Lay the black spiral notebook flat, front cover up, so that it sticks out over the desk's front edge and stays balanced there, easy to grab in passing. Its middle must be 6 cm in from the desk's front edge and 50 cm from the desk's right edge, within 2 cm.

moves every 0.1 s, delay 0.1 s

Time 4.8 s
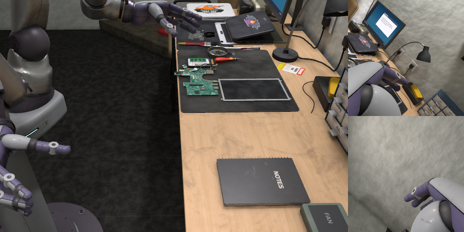C538 R439611350595520475475497403106t516488636i528615637m505616638r482616634 L506587460579531447447492416105t517512636i528385637m505384638r482384634

hold
Lt508496501i500496499m500499500
Lt540471501i501489495m500488499r500496499
Lt563438485i503473485m500473494r498484494
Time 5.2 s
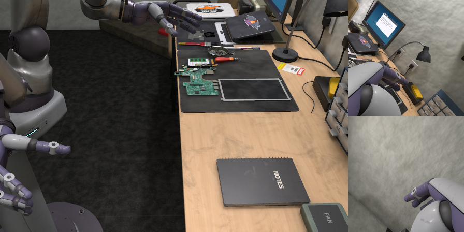C538 R439611350595520475475497403106t516488636i528615637m506616638r482616634 L506587460579531447447492416105t518511636i528385637m505384638r482384634

Lt556410463i504465475m500458482r497470485
Lt513404448i504469474m500460477r497470483
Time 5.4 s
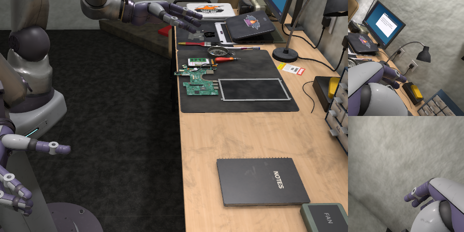C538 R439611350595520475475497403106t516488636i528615637m506616638r482616634 L506587460579531447447492416098t555487637i530373632m505372637r482379632

Lt481429458i502482482m500476483r497473480
Lt479465479i501496495m500490491r499487489
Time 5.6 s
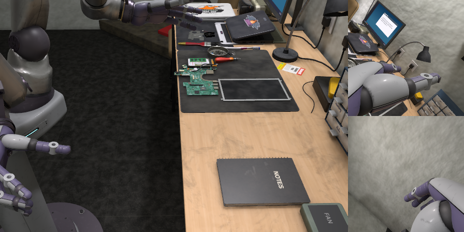C538 R439611350595520475475497403106t516488636i528615637m506616638r482616634 L506586460579531447447492416061t587424605i533349614m506343623r480357621

Lt489490495i499504504m500498498
Li498519515m500509507r500504503
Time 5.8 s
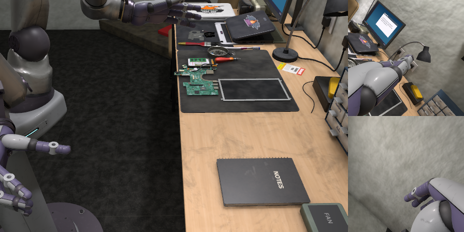C538 R439611350595520475475497403106t516488636i528615637m505616638r482616634 L506586460579530447447492416035t568390584i533343607m505334615r478344611

Lt502503502i496539518m500532518r502518513
Lt505505503i495548513m500549518r504539517
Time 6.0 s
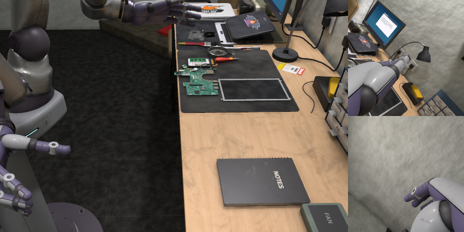C538 R439611350595520475475497403106t516488636i528615637m506616638r482616634 L506586460579531447447492416030t566389584i532349614m505335616r478345611

Lt504504502i496536505m500547510r505551513
Lt504504502m500531503r503537505
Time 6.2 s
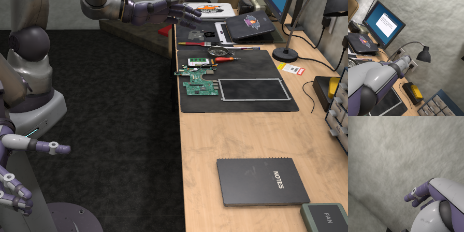C538 R439611350595520475475497403106t516488636i528615637m505616638r482616634 L506587460579531447447492416003t568391586i529380627m506363632r480362623

Lt502502501i499509498m500515500r502519501
Lt501501501m500509499r501509499
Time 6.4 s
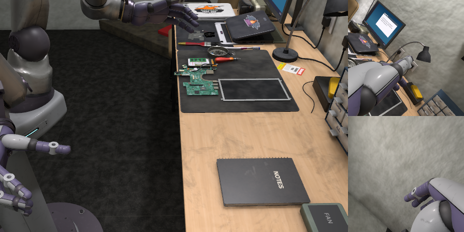C538 R439611350595520475475497403106t516488636i528615637m506616638r482616634 L506587460579531447447492416000t570393587i528396627m505389634r483395629

Lm500505499
Rt508504502i500504499m500501500
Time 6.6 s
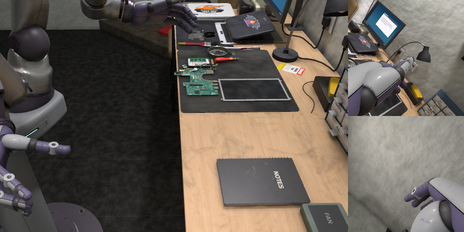C538 R439611350595520475475497403106t516488636i528615637m505616638r482616634 L506587460579531447447492416000t571395588i527401626m505394634r484400629

Rt541529501i502517492m500512499r500505499
Rt563562486i503527485m500527494r498516494
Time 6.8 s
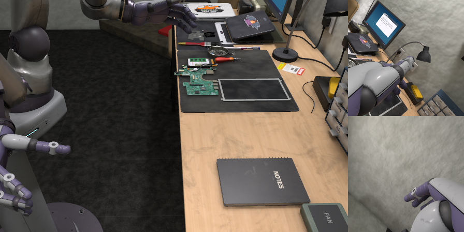C538 R439611350595520475475497403106t518488636i528615637m506616638r482616634 L506587460579531447447492416000t571395588i527402626m506397633r484403628

Rt556590463i504538472m500542482r497530486
Rt513597448i503527478m500540477r497530483
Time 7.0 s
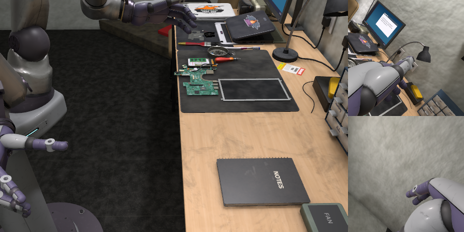C538 R439611350595520475475497403100t556513636i530630630m505628637r482622632 L506587460579531447447492416000t571394588i527402626m506397633r484403628

Rt485568459m500524484r497528478
Rt477535480i501506492m500510491r499512489
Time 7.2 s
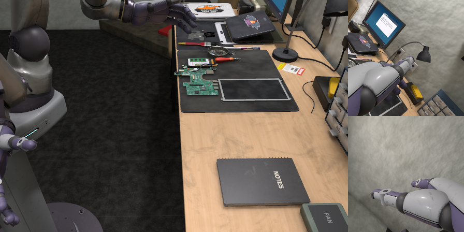C538 R439611350595520475475497403062t589577603i533653612m505657623r480643622 L506587460579531447447492416000t571394588i527402626m505397633r484403628

Rt488510496i500500499m500501498
Rt496503499i498485512m500493506r501495505
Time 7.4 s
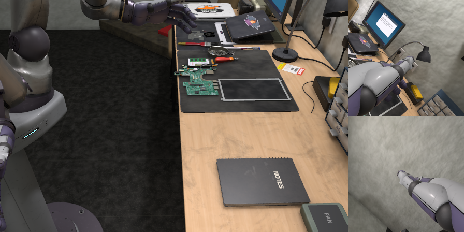C538 R439611350595520475475497403037t570609584i533657608m505666615r478656610 L506587460579531447447492416000t571394588i527402626m505397633r484403628

Rt501498502i496460521m500468518r502480514
Rt504495503i495450516m500448518r504460517
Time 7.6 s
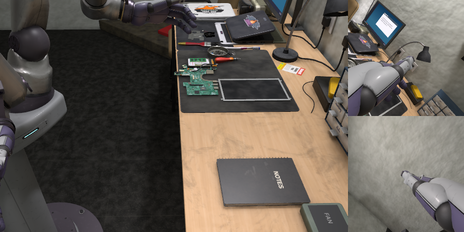C538 R439611350595520475475497403032t567611584i533654610m506665616r478655612 L506587460579531447447492416000t571394588i527402626m505397633r484403628

Rt503496503i496460507m500448511r505452512
Rt503497502m500468502r504460503
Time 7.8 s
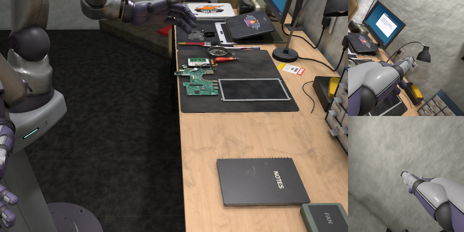C538 R439611350595520475475497403004t567609586i529622627m506637632r480636624 L506587460579531447447492416000t571394588i527402626m506397633r484403628

Rt502498500i499490499m500486499
Rt501498501m500494499
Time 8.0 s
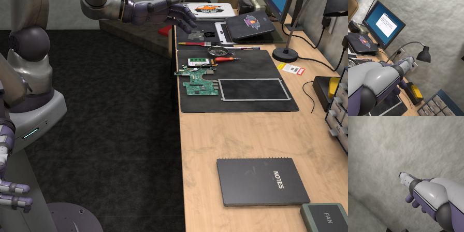C538 R439611350595520475475497403000t569607587i528603627m506609634r483605629 L506587460579531447447492416000t571394588i527402626m505397633r484403628

Li500502500m500502500r500503499
R501500500499500501500 L500500499501500500500i498518497m500520496r502519496
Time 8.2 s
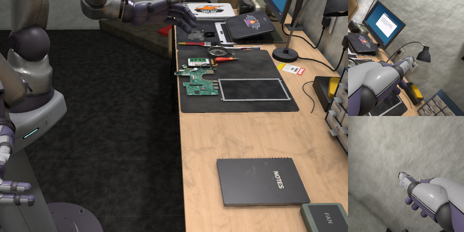C538 R439611350595520475475497403000t570606587i527600626m505605634r484597627 L506587460579531447447492416000t571394588i527402626m506397633r484403628

R503501501498499502500 L501500498503501500500
R506502502496498504500 L502501497505502500500i500505499m500505499r500505499
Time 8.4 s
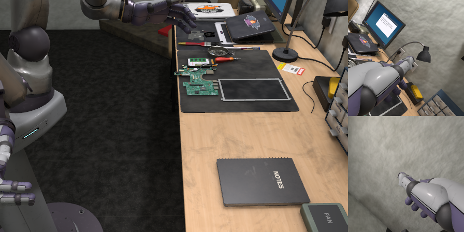C538 R439611350595520475475497403000t570605588i527599626m505603634r484597627 L506587460579531448447493416000t571394588i527406625m505402633r484409627

R509502502494497507500 L503502495508502500500i500505499m500505498r500505499
R513503503492495509500 L505503493511503499500t499500500i500505498m500506498r500505498
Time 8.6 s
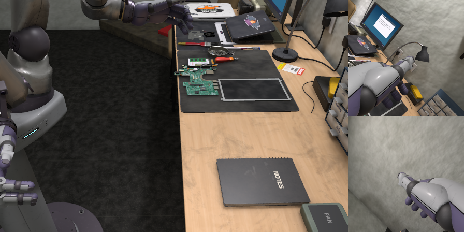C538 R441612351595522476477493403000t570605588i527599626m505603634r484597627 L506587459579533448446496416000t571394588i526417623m505414630r485420624

R517504503491494510500 L506503491514504499500i499506498m500507498r501506498
R519506504490493511500 L506504490516505499500t498499500i499506498m500507497r500506498
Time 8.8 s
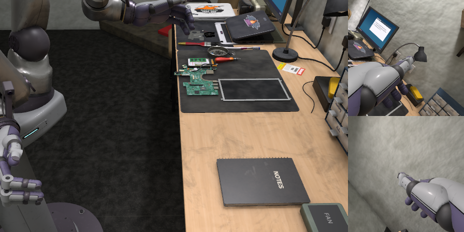C538 R443613351594527478481486403000t570605588i527599626m506603634r484597627 L507588458578537449444503417000t571394588i526419623m506416629r486421624

R520506504489493512500 L507505489516505499500t501501500i500501500m500501500r500501500
R521506504488493512500 L508506489516505499500m500499501
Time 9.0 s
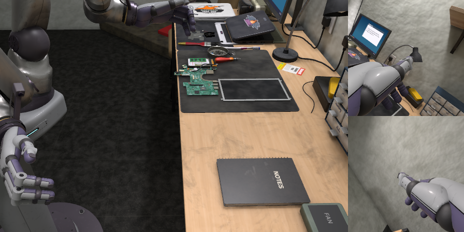C538 R447614352592533480488477403000t570605588i527599626m505603634r484597627 L508589456576542451441513420000t570394588i525422622m506419628r486424623

R521507504487493511500 L508506489516505498500t501501500m500498501
R522507503487492511500 L508507489516505498500r500499500
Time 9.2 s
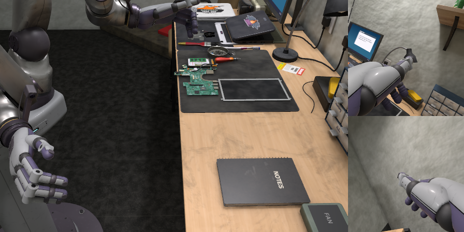C538 R452616353590540482495468405000t570605588i527599626m505603634r484597627 L510590453575548453438523425000t570395588i525422622m506420628r486425623

R523507503488492510500 L508508488516505499500
R524507503488492510500 L509509487516505498500
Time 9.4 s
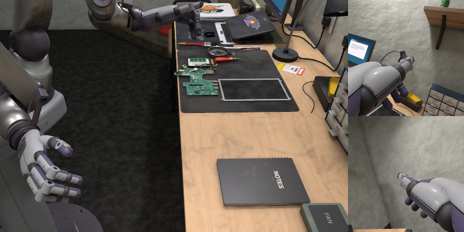C538 R457618354587545483504458409000t570605588i527599626m506603634r484597627 L512592451574552457436533431000t571395588i525422622m505419629r486425623

R525508503488492510500 L510510488516505498500
R526508503487492509500 L510511487516506498500
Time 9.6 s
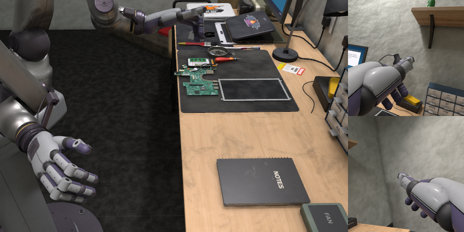C538 R462620355585551484513451414000t570605588i527599626m506603634r484597627 L514594449573556461434542438000t571395588i525422622m506419629r486424623

R528509503487491508500 L511512487516506498500
R530510503487491508500 L512514486516506498500
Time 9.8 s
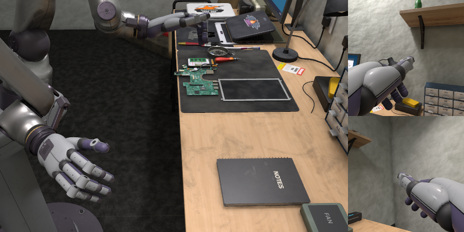C538 R468622355582555484522443420000t570605588i527599626m506603634r484597627 L516596446572560465432551447000t571395588i525422622m505419629r486424623

R531510502487491508500 L512516485515506497500
R532511502487490507500 L513518484515506497500
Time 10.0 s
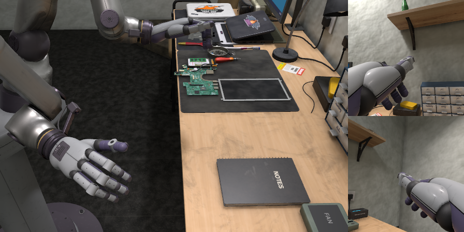C538 R474624356579558484531438428000t570605588i527599626m506603634r484597627 L518600443571563469430558457000t571395588i525422622m506419629r486424623

R535511502487490507500 L515520483516506497500
R537513502487489506500 L516523482516506497500
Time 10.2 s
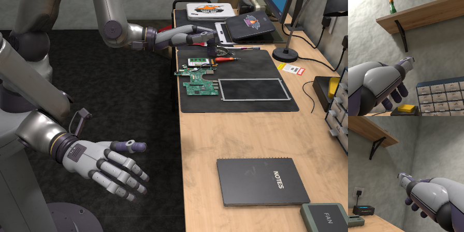C538 R481627357577561483540433438000t570605588i527599626m506603634r484597627 L521604440571565473430563467000t571395588i525422622m505419629r486424623

R538513502488488505500 L516527481514507497500
R542515502488488505500 L519531479514508496500
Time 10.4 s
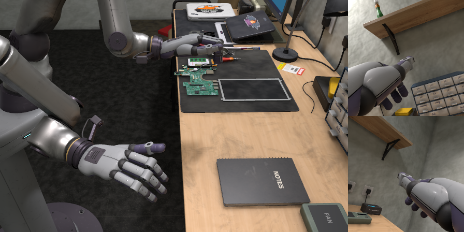C538 R489630357575564483548429448000t570605588i527599626m506603634r484597627 L525609436572566478430568479000t571395588i525422622m505419629r486424623

R545517503488487504500 L520535477513508496500
R546519502490486503500 L519538478511507497500
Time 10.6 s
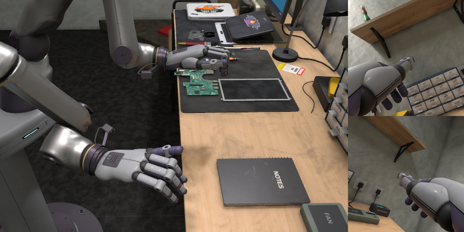C538 R498633358574565484555427460000t570605588i527599626m506603634r484597627 L529615431572567481431572491000t571395588i525422622m506419629r486424623

R546519502491486503500 L518538479509507497500
R546521502493486503500 L517540480507507498500
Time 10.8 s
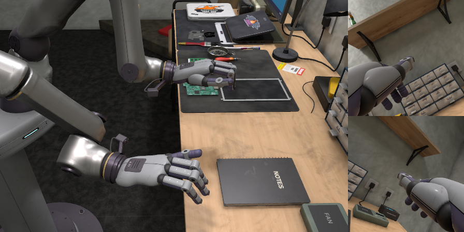C538 R509638358574566486561426472000t570605588i527599626m506603634r484596627 L533624426573566483433574501000t571395588i525422622m505419629r486424623

R546523502494485503500 L515541482505506498500
R541523501496485503500 L513538485503505498500
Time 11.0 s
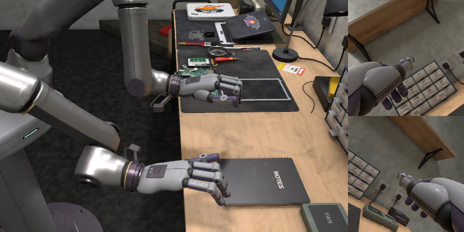C538 R519642359573568490566426484000t570605588i527599626m505603633r484596627 L537633422573566483434575509000t571395588i525422622m506419629r486424623

R536522501498486502500 L511535488502505499500
R529519500499488501500 L508530491501504499500
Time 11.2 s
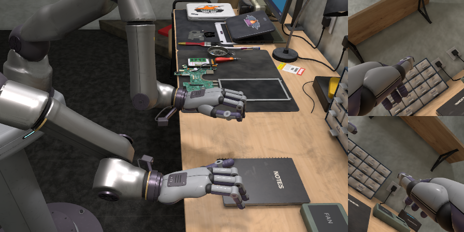C538 R528648360572570496569428494000t570605588i527599626m506603634r484596627 L540641418573566482436575514000t571395588i525422622m506419629r486424623

R521517500500490500500 L506524494500503500500
R514513500500493499500 L504518495500502500500
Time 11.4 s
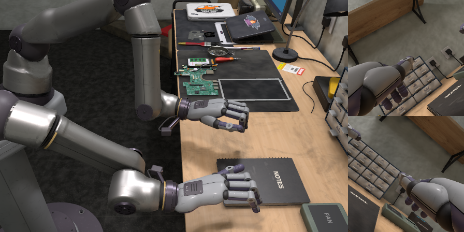C538 R535652360571571501571429502000t570605588i527599626m506603633r484596627 L542648416573565481437576517000t571395588i525422622m506419629r486424623

R508510500501495499500 L502512497
R504505500 L501506498500501500500
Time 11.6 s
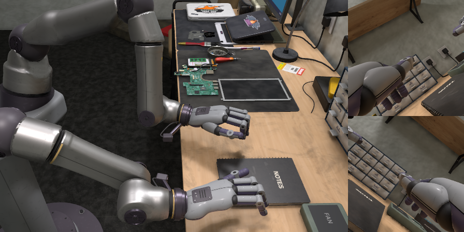C538 R538655360570571505571430506000t570605588i527599626m506603634r484596627 L543652415573566480437576518000t571395588i525422622m506419629r486424623

hold
hold
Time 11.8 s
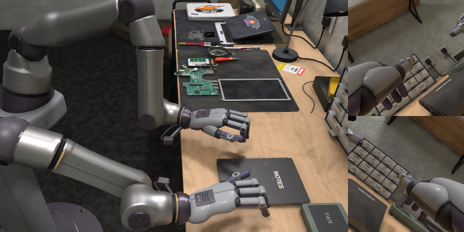C538 R539657360570571507571429507000t570605588i527599626m505603634r484596627 L543654415573565479437576518000t571395588i525422622m505419629r486424623

R500501500500500500500
hold
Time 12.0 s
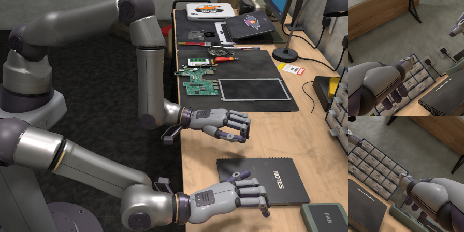C538 R539656360571570507570429507000t570605588i527599626m505603634r484596627 L543654415573566479437576518000t571395588i525422622m505419629r486424623

hold
R500501500 L500502501
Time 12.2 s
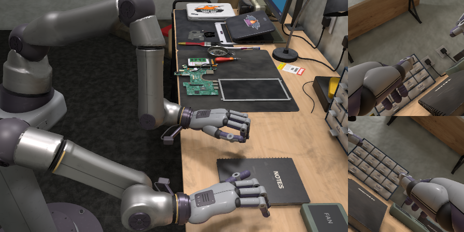C538 R539657360570571507570429507000t570605588i527599626m505603634r484596627 L543654415573566479437576518000t571395588i525422622m506419629r486424623

R499503500499500501500 L499504502502500501500
R498506499497499502500 L499506502504500502500
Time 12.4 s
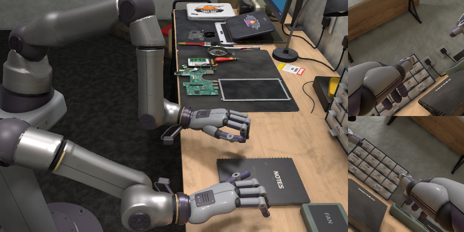C538 R539657360571571507570429507000t570605588i527599626m505603634r484596627 L543654415573566479437576518000t571395588i525422622m505419629r486424623

R497508498496499503500 L499507502505500502500
R498512498494499505500 L499509502506500503500
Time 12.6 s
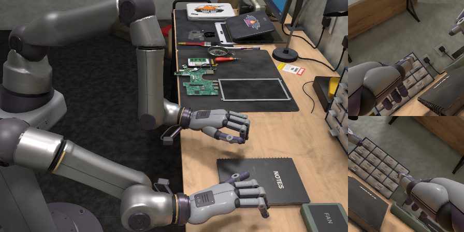C538 R539658360569572506571430509000t570605588i527599626m505603634r484596627 L543655415572567481436574520000t571395588i525422622m505419629r486424623

R499514498492499506500 L499512501508499504500
R499516499492499506500 L500512501509499505500
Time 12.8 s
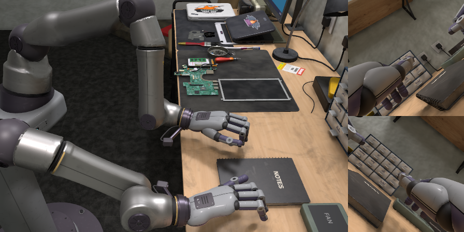C538 R538661359567574503573433513000t570605588i527599626m506603634r484596627 L543658416570569484434572524000t571395588i525422622m506419629r486424623

R499514499493499505500 L500511500508500505500
R499511501494500504500 L500509499507500504500
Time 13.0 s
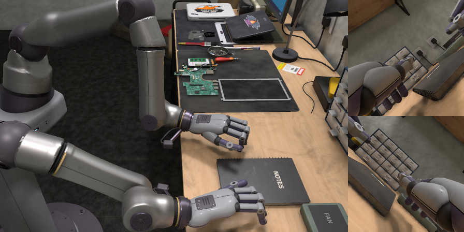C538 R538665359563578499576438517000t570605588i527599626m506603634r484596627 L543661416568573489432567528000t571395588i525422622m505419629r486424623

R499510503495500504500 L499508496506500503500
R499507507496499503500 L500505493504500502500
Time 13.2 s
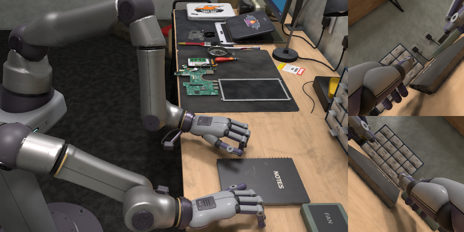C538 R537667359561579496578441520000t570605588i527599626m506603634r484596627 L542663416565575493430564532000t571395588i525422622m505419629r486424623

R500503510 L500502489
R500500510 L500500489
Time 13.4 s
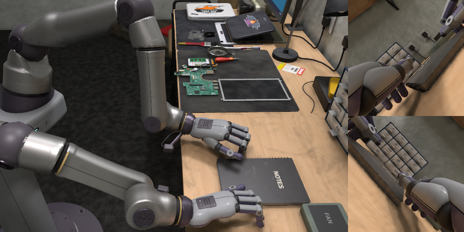C538 R537669360559581494580444523000t570605588i527599626m505603634r484596627 L542664415564577496429561534000t571395588i525422622m506419629r486424623

R500500508 L500500493
R500500507500500500500 L500500494i500498501
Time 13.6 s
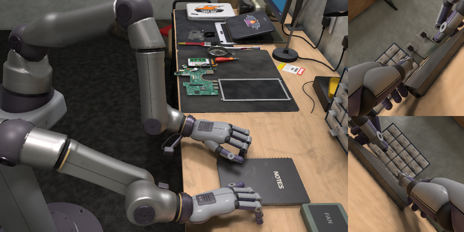C538 R537669362559581493580444523000t570605588i527598626m506603634r484596627 L543664413564577496428561534000t571395588i525423621m505419629r486424623

hold
Ri500502499
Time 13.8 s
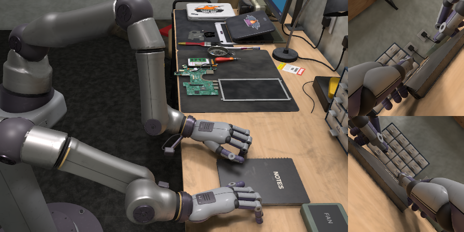C538 R537669362559581493580444522000t570605588i527597626m505603634r484596627 L543664413564577496428561533000t571395588i525424621m506419629r486424623

Li500495502
hold
R499501506i500504500 L498501496i501494502
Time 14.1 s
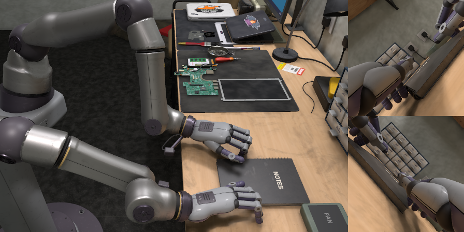C538 R537669362559581493580444521000t570605588i527596626m505603634r484596627 L543664412564577496428562533000t571395588i525425621m505419629r486424623

R497501508 L496501497i501493502
R494501510 L492501500
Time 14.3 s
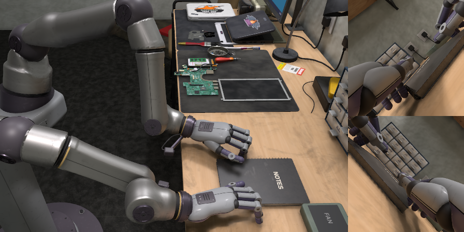C538 R537669362559581493580444521000t570605588i527596626m505603634r484596627 L542664413564577496428562533000t571395588i525424621m506419629r486424623

R490501512i500505500 L489500502
R487501515 L486500503i500495501
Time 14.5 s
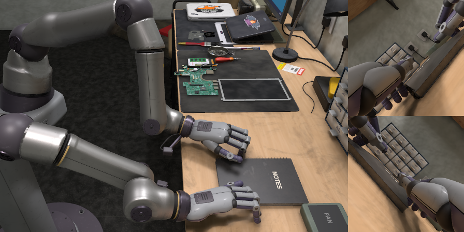C538 R535669363559581493580444521000t570605588i527596626m505603634r484596627 L541664413564577496428561533000t571395588i525422622m505419629r486424623

R484501516 L483500505
R480501519i500505500 L479500507
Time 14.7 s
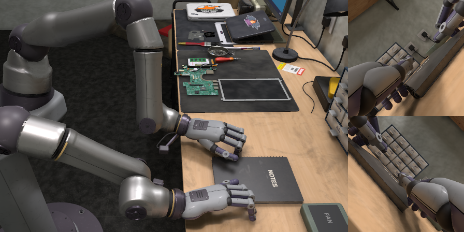C538 R533669365559580493580443521000t570605588i527596626m505603634r484596627 L538664415564577496428561533000t571395588i525422622m506419629r486424623

R476501520i501506500 L476500509
R474501522 L473500511
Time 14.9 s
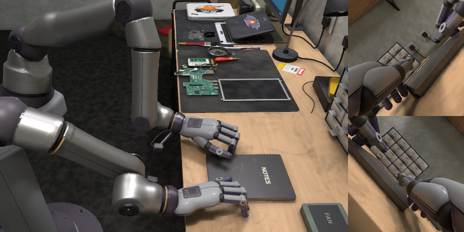C538 R528669367559580493580443521000t570605588i527596626m505603634r484596627 L534664418564577496428561532000t571395588i525422622m505419629r486424623

R472501524 L471500513
R470501525 L470500514
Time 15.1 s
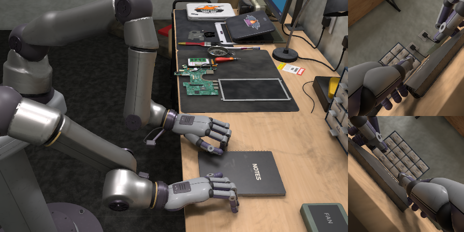C538 R523669370559580493580443520000t570605588i527597626m506603634r484596627 L528664421564577496428562532000t571395588i525422622m506419629r486424623

R470501524498498501500i501506500 L469500513
R472501523 L471500512
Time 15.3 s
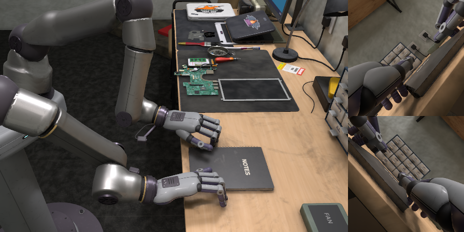C538 R516669375559580493580443520000t570605588i527598626m506603634r484596627 L522664425564577496428562532000t571395588i525421622m506419629r486424623

R474501522 L474500511
R479501519 L479500508
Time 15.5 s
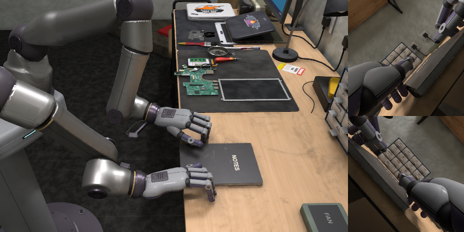C538 R510669378559580493580443520000t570605588i527598626m505603634r484596627 L515664429564577496428561533000t571395588i525421622m506419629r486424623

R483501517i500505499 L483500505
R487501514 L486500503
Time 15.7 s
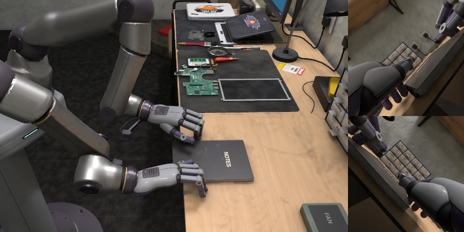C538 R505669381559580493580443520000t570605588i527599626m505603634r484596627 L511664432564577496428561533000t571395588i525422622m505419629r486424623

R491501512i500504499 L490500501
R494501510 L495500498
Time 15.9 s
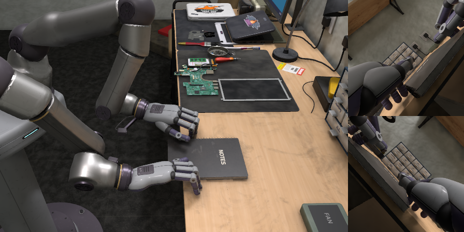C538 R502669383559580493580443520000t570605588i527599626m506603634r484596627 L507664434564577496428561533000t571395588i525422622m505419629r486424623

Li500494502
L499500495
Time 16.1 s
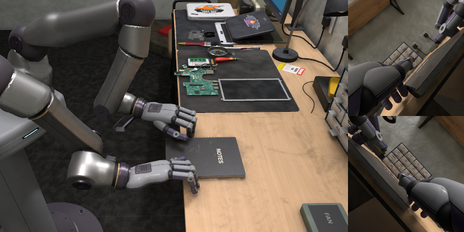C538 R501669384559580493580443520000t570605588i527599625m505603634r484596627 L506664434564577496428561532000t571395588i525422622m506419629r486424623

hold
hold
R500501504i500503500 L500500497
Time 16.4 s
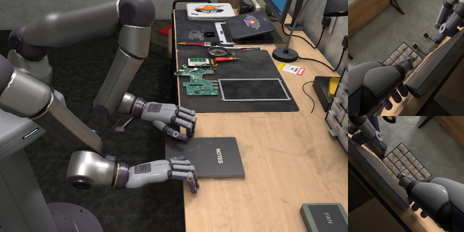C538 R501669384559581493580443520000t570605588i527599625m505603634r484596627 L506664434564577497428561532000t571395588i525421622m506419629r486424623

R500500501 L500499500
R500497496500498498500 L500496505500501500500
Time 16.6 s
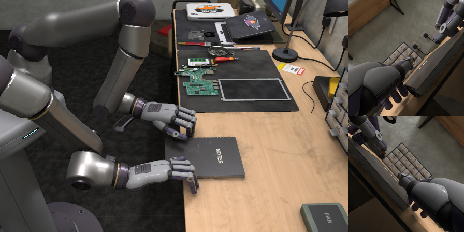C538 R501669384559581493580443521000t570605588i527599625m505603634r484596627 L506664435564577496428561533000t571395588i525420622m505419629r486424623

R500493490502499496500 L502492510498500500500
R500488487504500494500i500499500 L503486513495499500500i500501499
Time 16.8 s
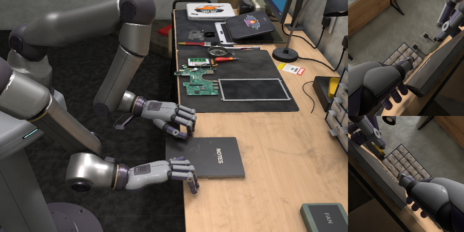C538 R501668383560579495579442521000t570605588i527601625m505603634r484596627 L506663436564577495428562533000t571395588i526417624m506419629r486424623

R500483488506500492500i500497500 L505480514493499499500i500501500m500496502r500496501
R499475490507501491500 L507473513492498499500i501485502m500479505r498481504
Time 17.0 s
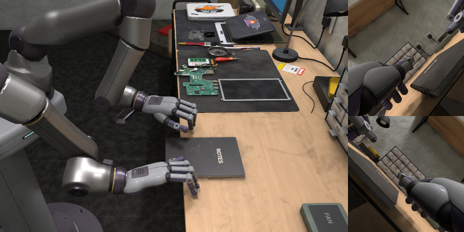C538 R501665380564576497576437518000t570605588i527601625m506603634r484596627 L507660439564576492428563529000t571395588i526417623m506419629r486424623

R499467489508501490500 L508468512491498500500m500479504
R498464489508501491500 L508468511493498500500r499485503
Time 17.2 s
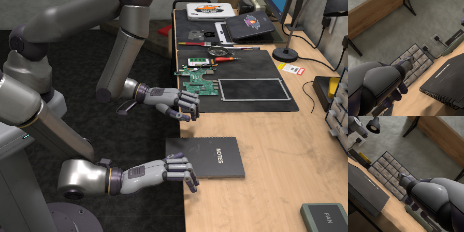C538 R501658378570572501571431514000t570605588i527599625m506603634r484596627 L509653441565575488428565524000t571395588i526410625m506407632r485414626

R498467490505501494500 L507472510495499500500
R499473492503501497500 L506477509
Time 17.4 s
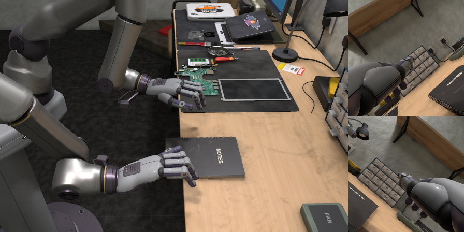C538 R501650375574567504567426509000t570605588i527599625m505603634r484596627 L511646444565575486428566520000t571395588i527402626m506398633r484405627

R499482495501500499500 L504485506
R499490497 L502492503
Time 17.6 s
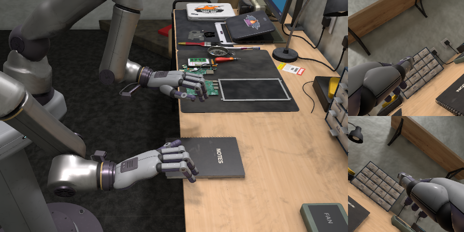C538 R501645374575566505566425507000t570605588i527599625m505603634r484596627 L512642445565575485428566519000t571395588i527402625m506398633r484404627

hold
L500499500
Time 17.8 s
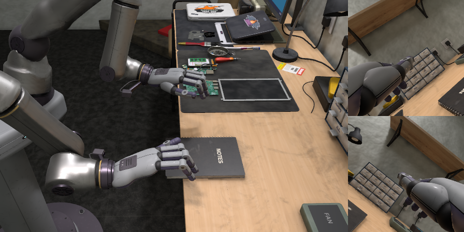C538 R500643373575566505565425508000t570605588i527599625m506603634r484596627 L512640446565575485428566519000t571395588i527402625m505398633r484404627

hold
hold
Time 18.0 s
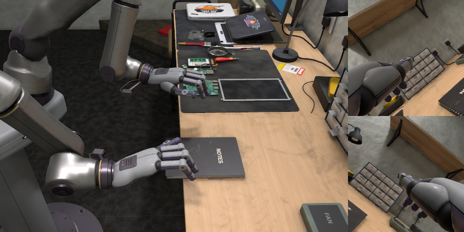C538 R500643373575566505565425508000t570605588i527599625m506603634r484596627 L512640446565575485428567519000t571395588i527402625m505398633r484404627

hold
hold
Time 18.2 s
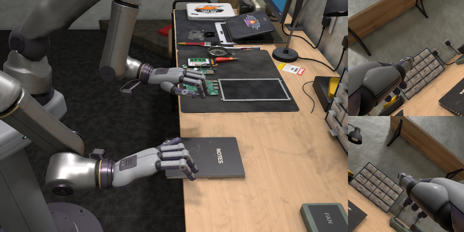C538 R500643373575566505565425508000t570605588i527599625m505603634r484596627 L512640446565575485428567519000t571395588i527402625m506398633r484404627

hold
hold
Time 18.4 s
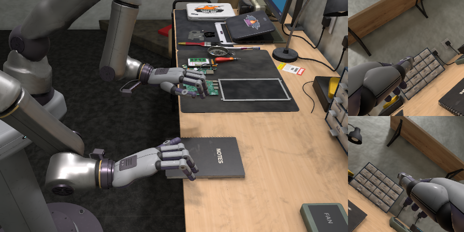C538 R500643373575566505565425508000t570605588i527599625m506603634r484596627 L512640446565575485428567519000t571395588i527402625m506398633r484404627

hold
hold
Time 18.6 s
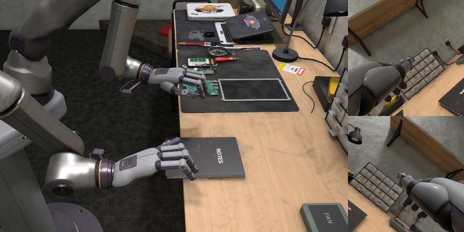C538 R500643373575566505565425508000t570605588i527599625m505603634r484596627 L512640446565575485428567519000t571395588i527402625m505398633r484404627

done
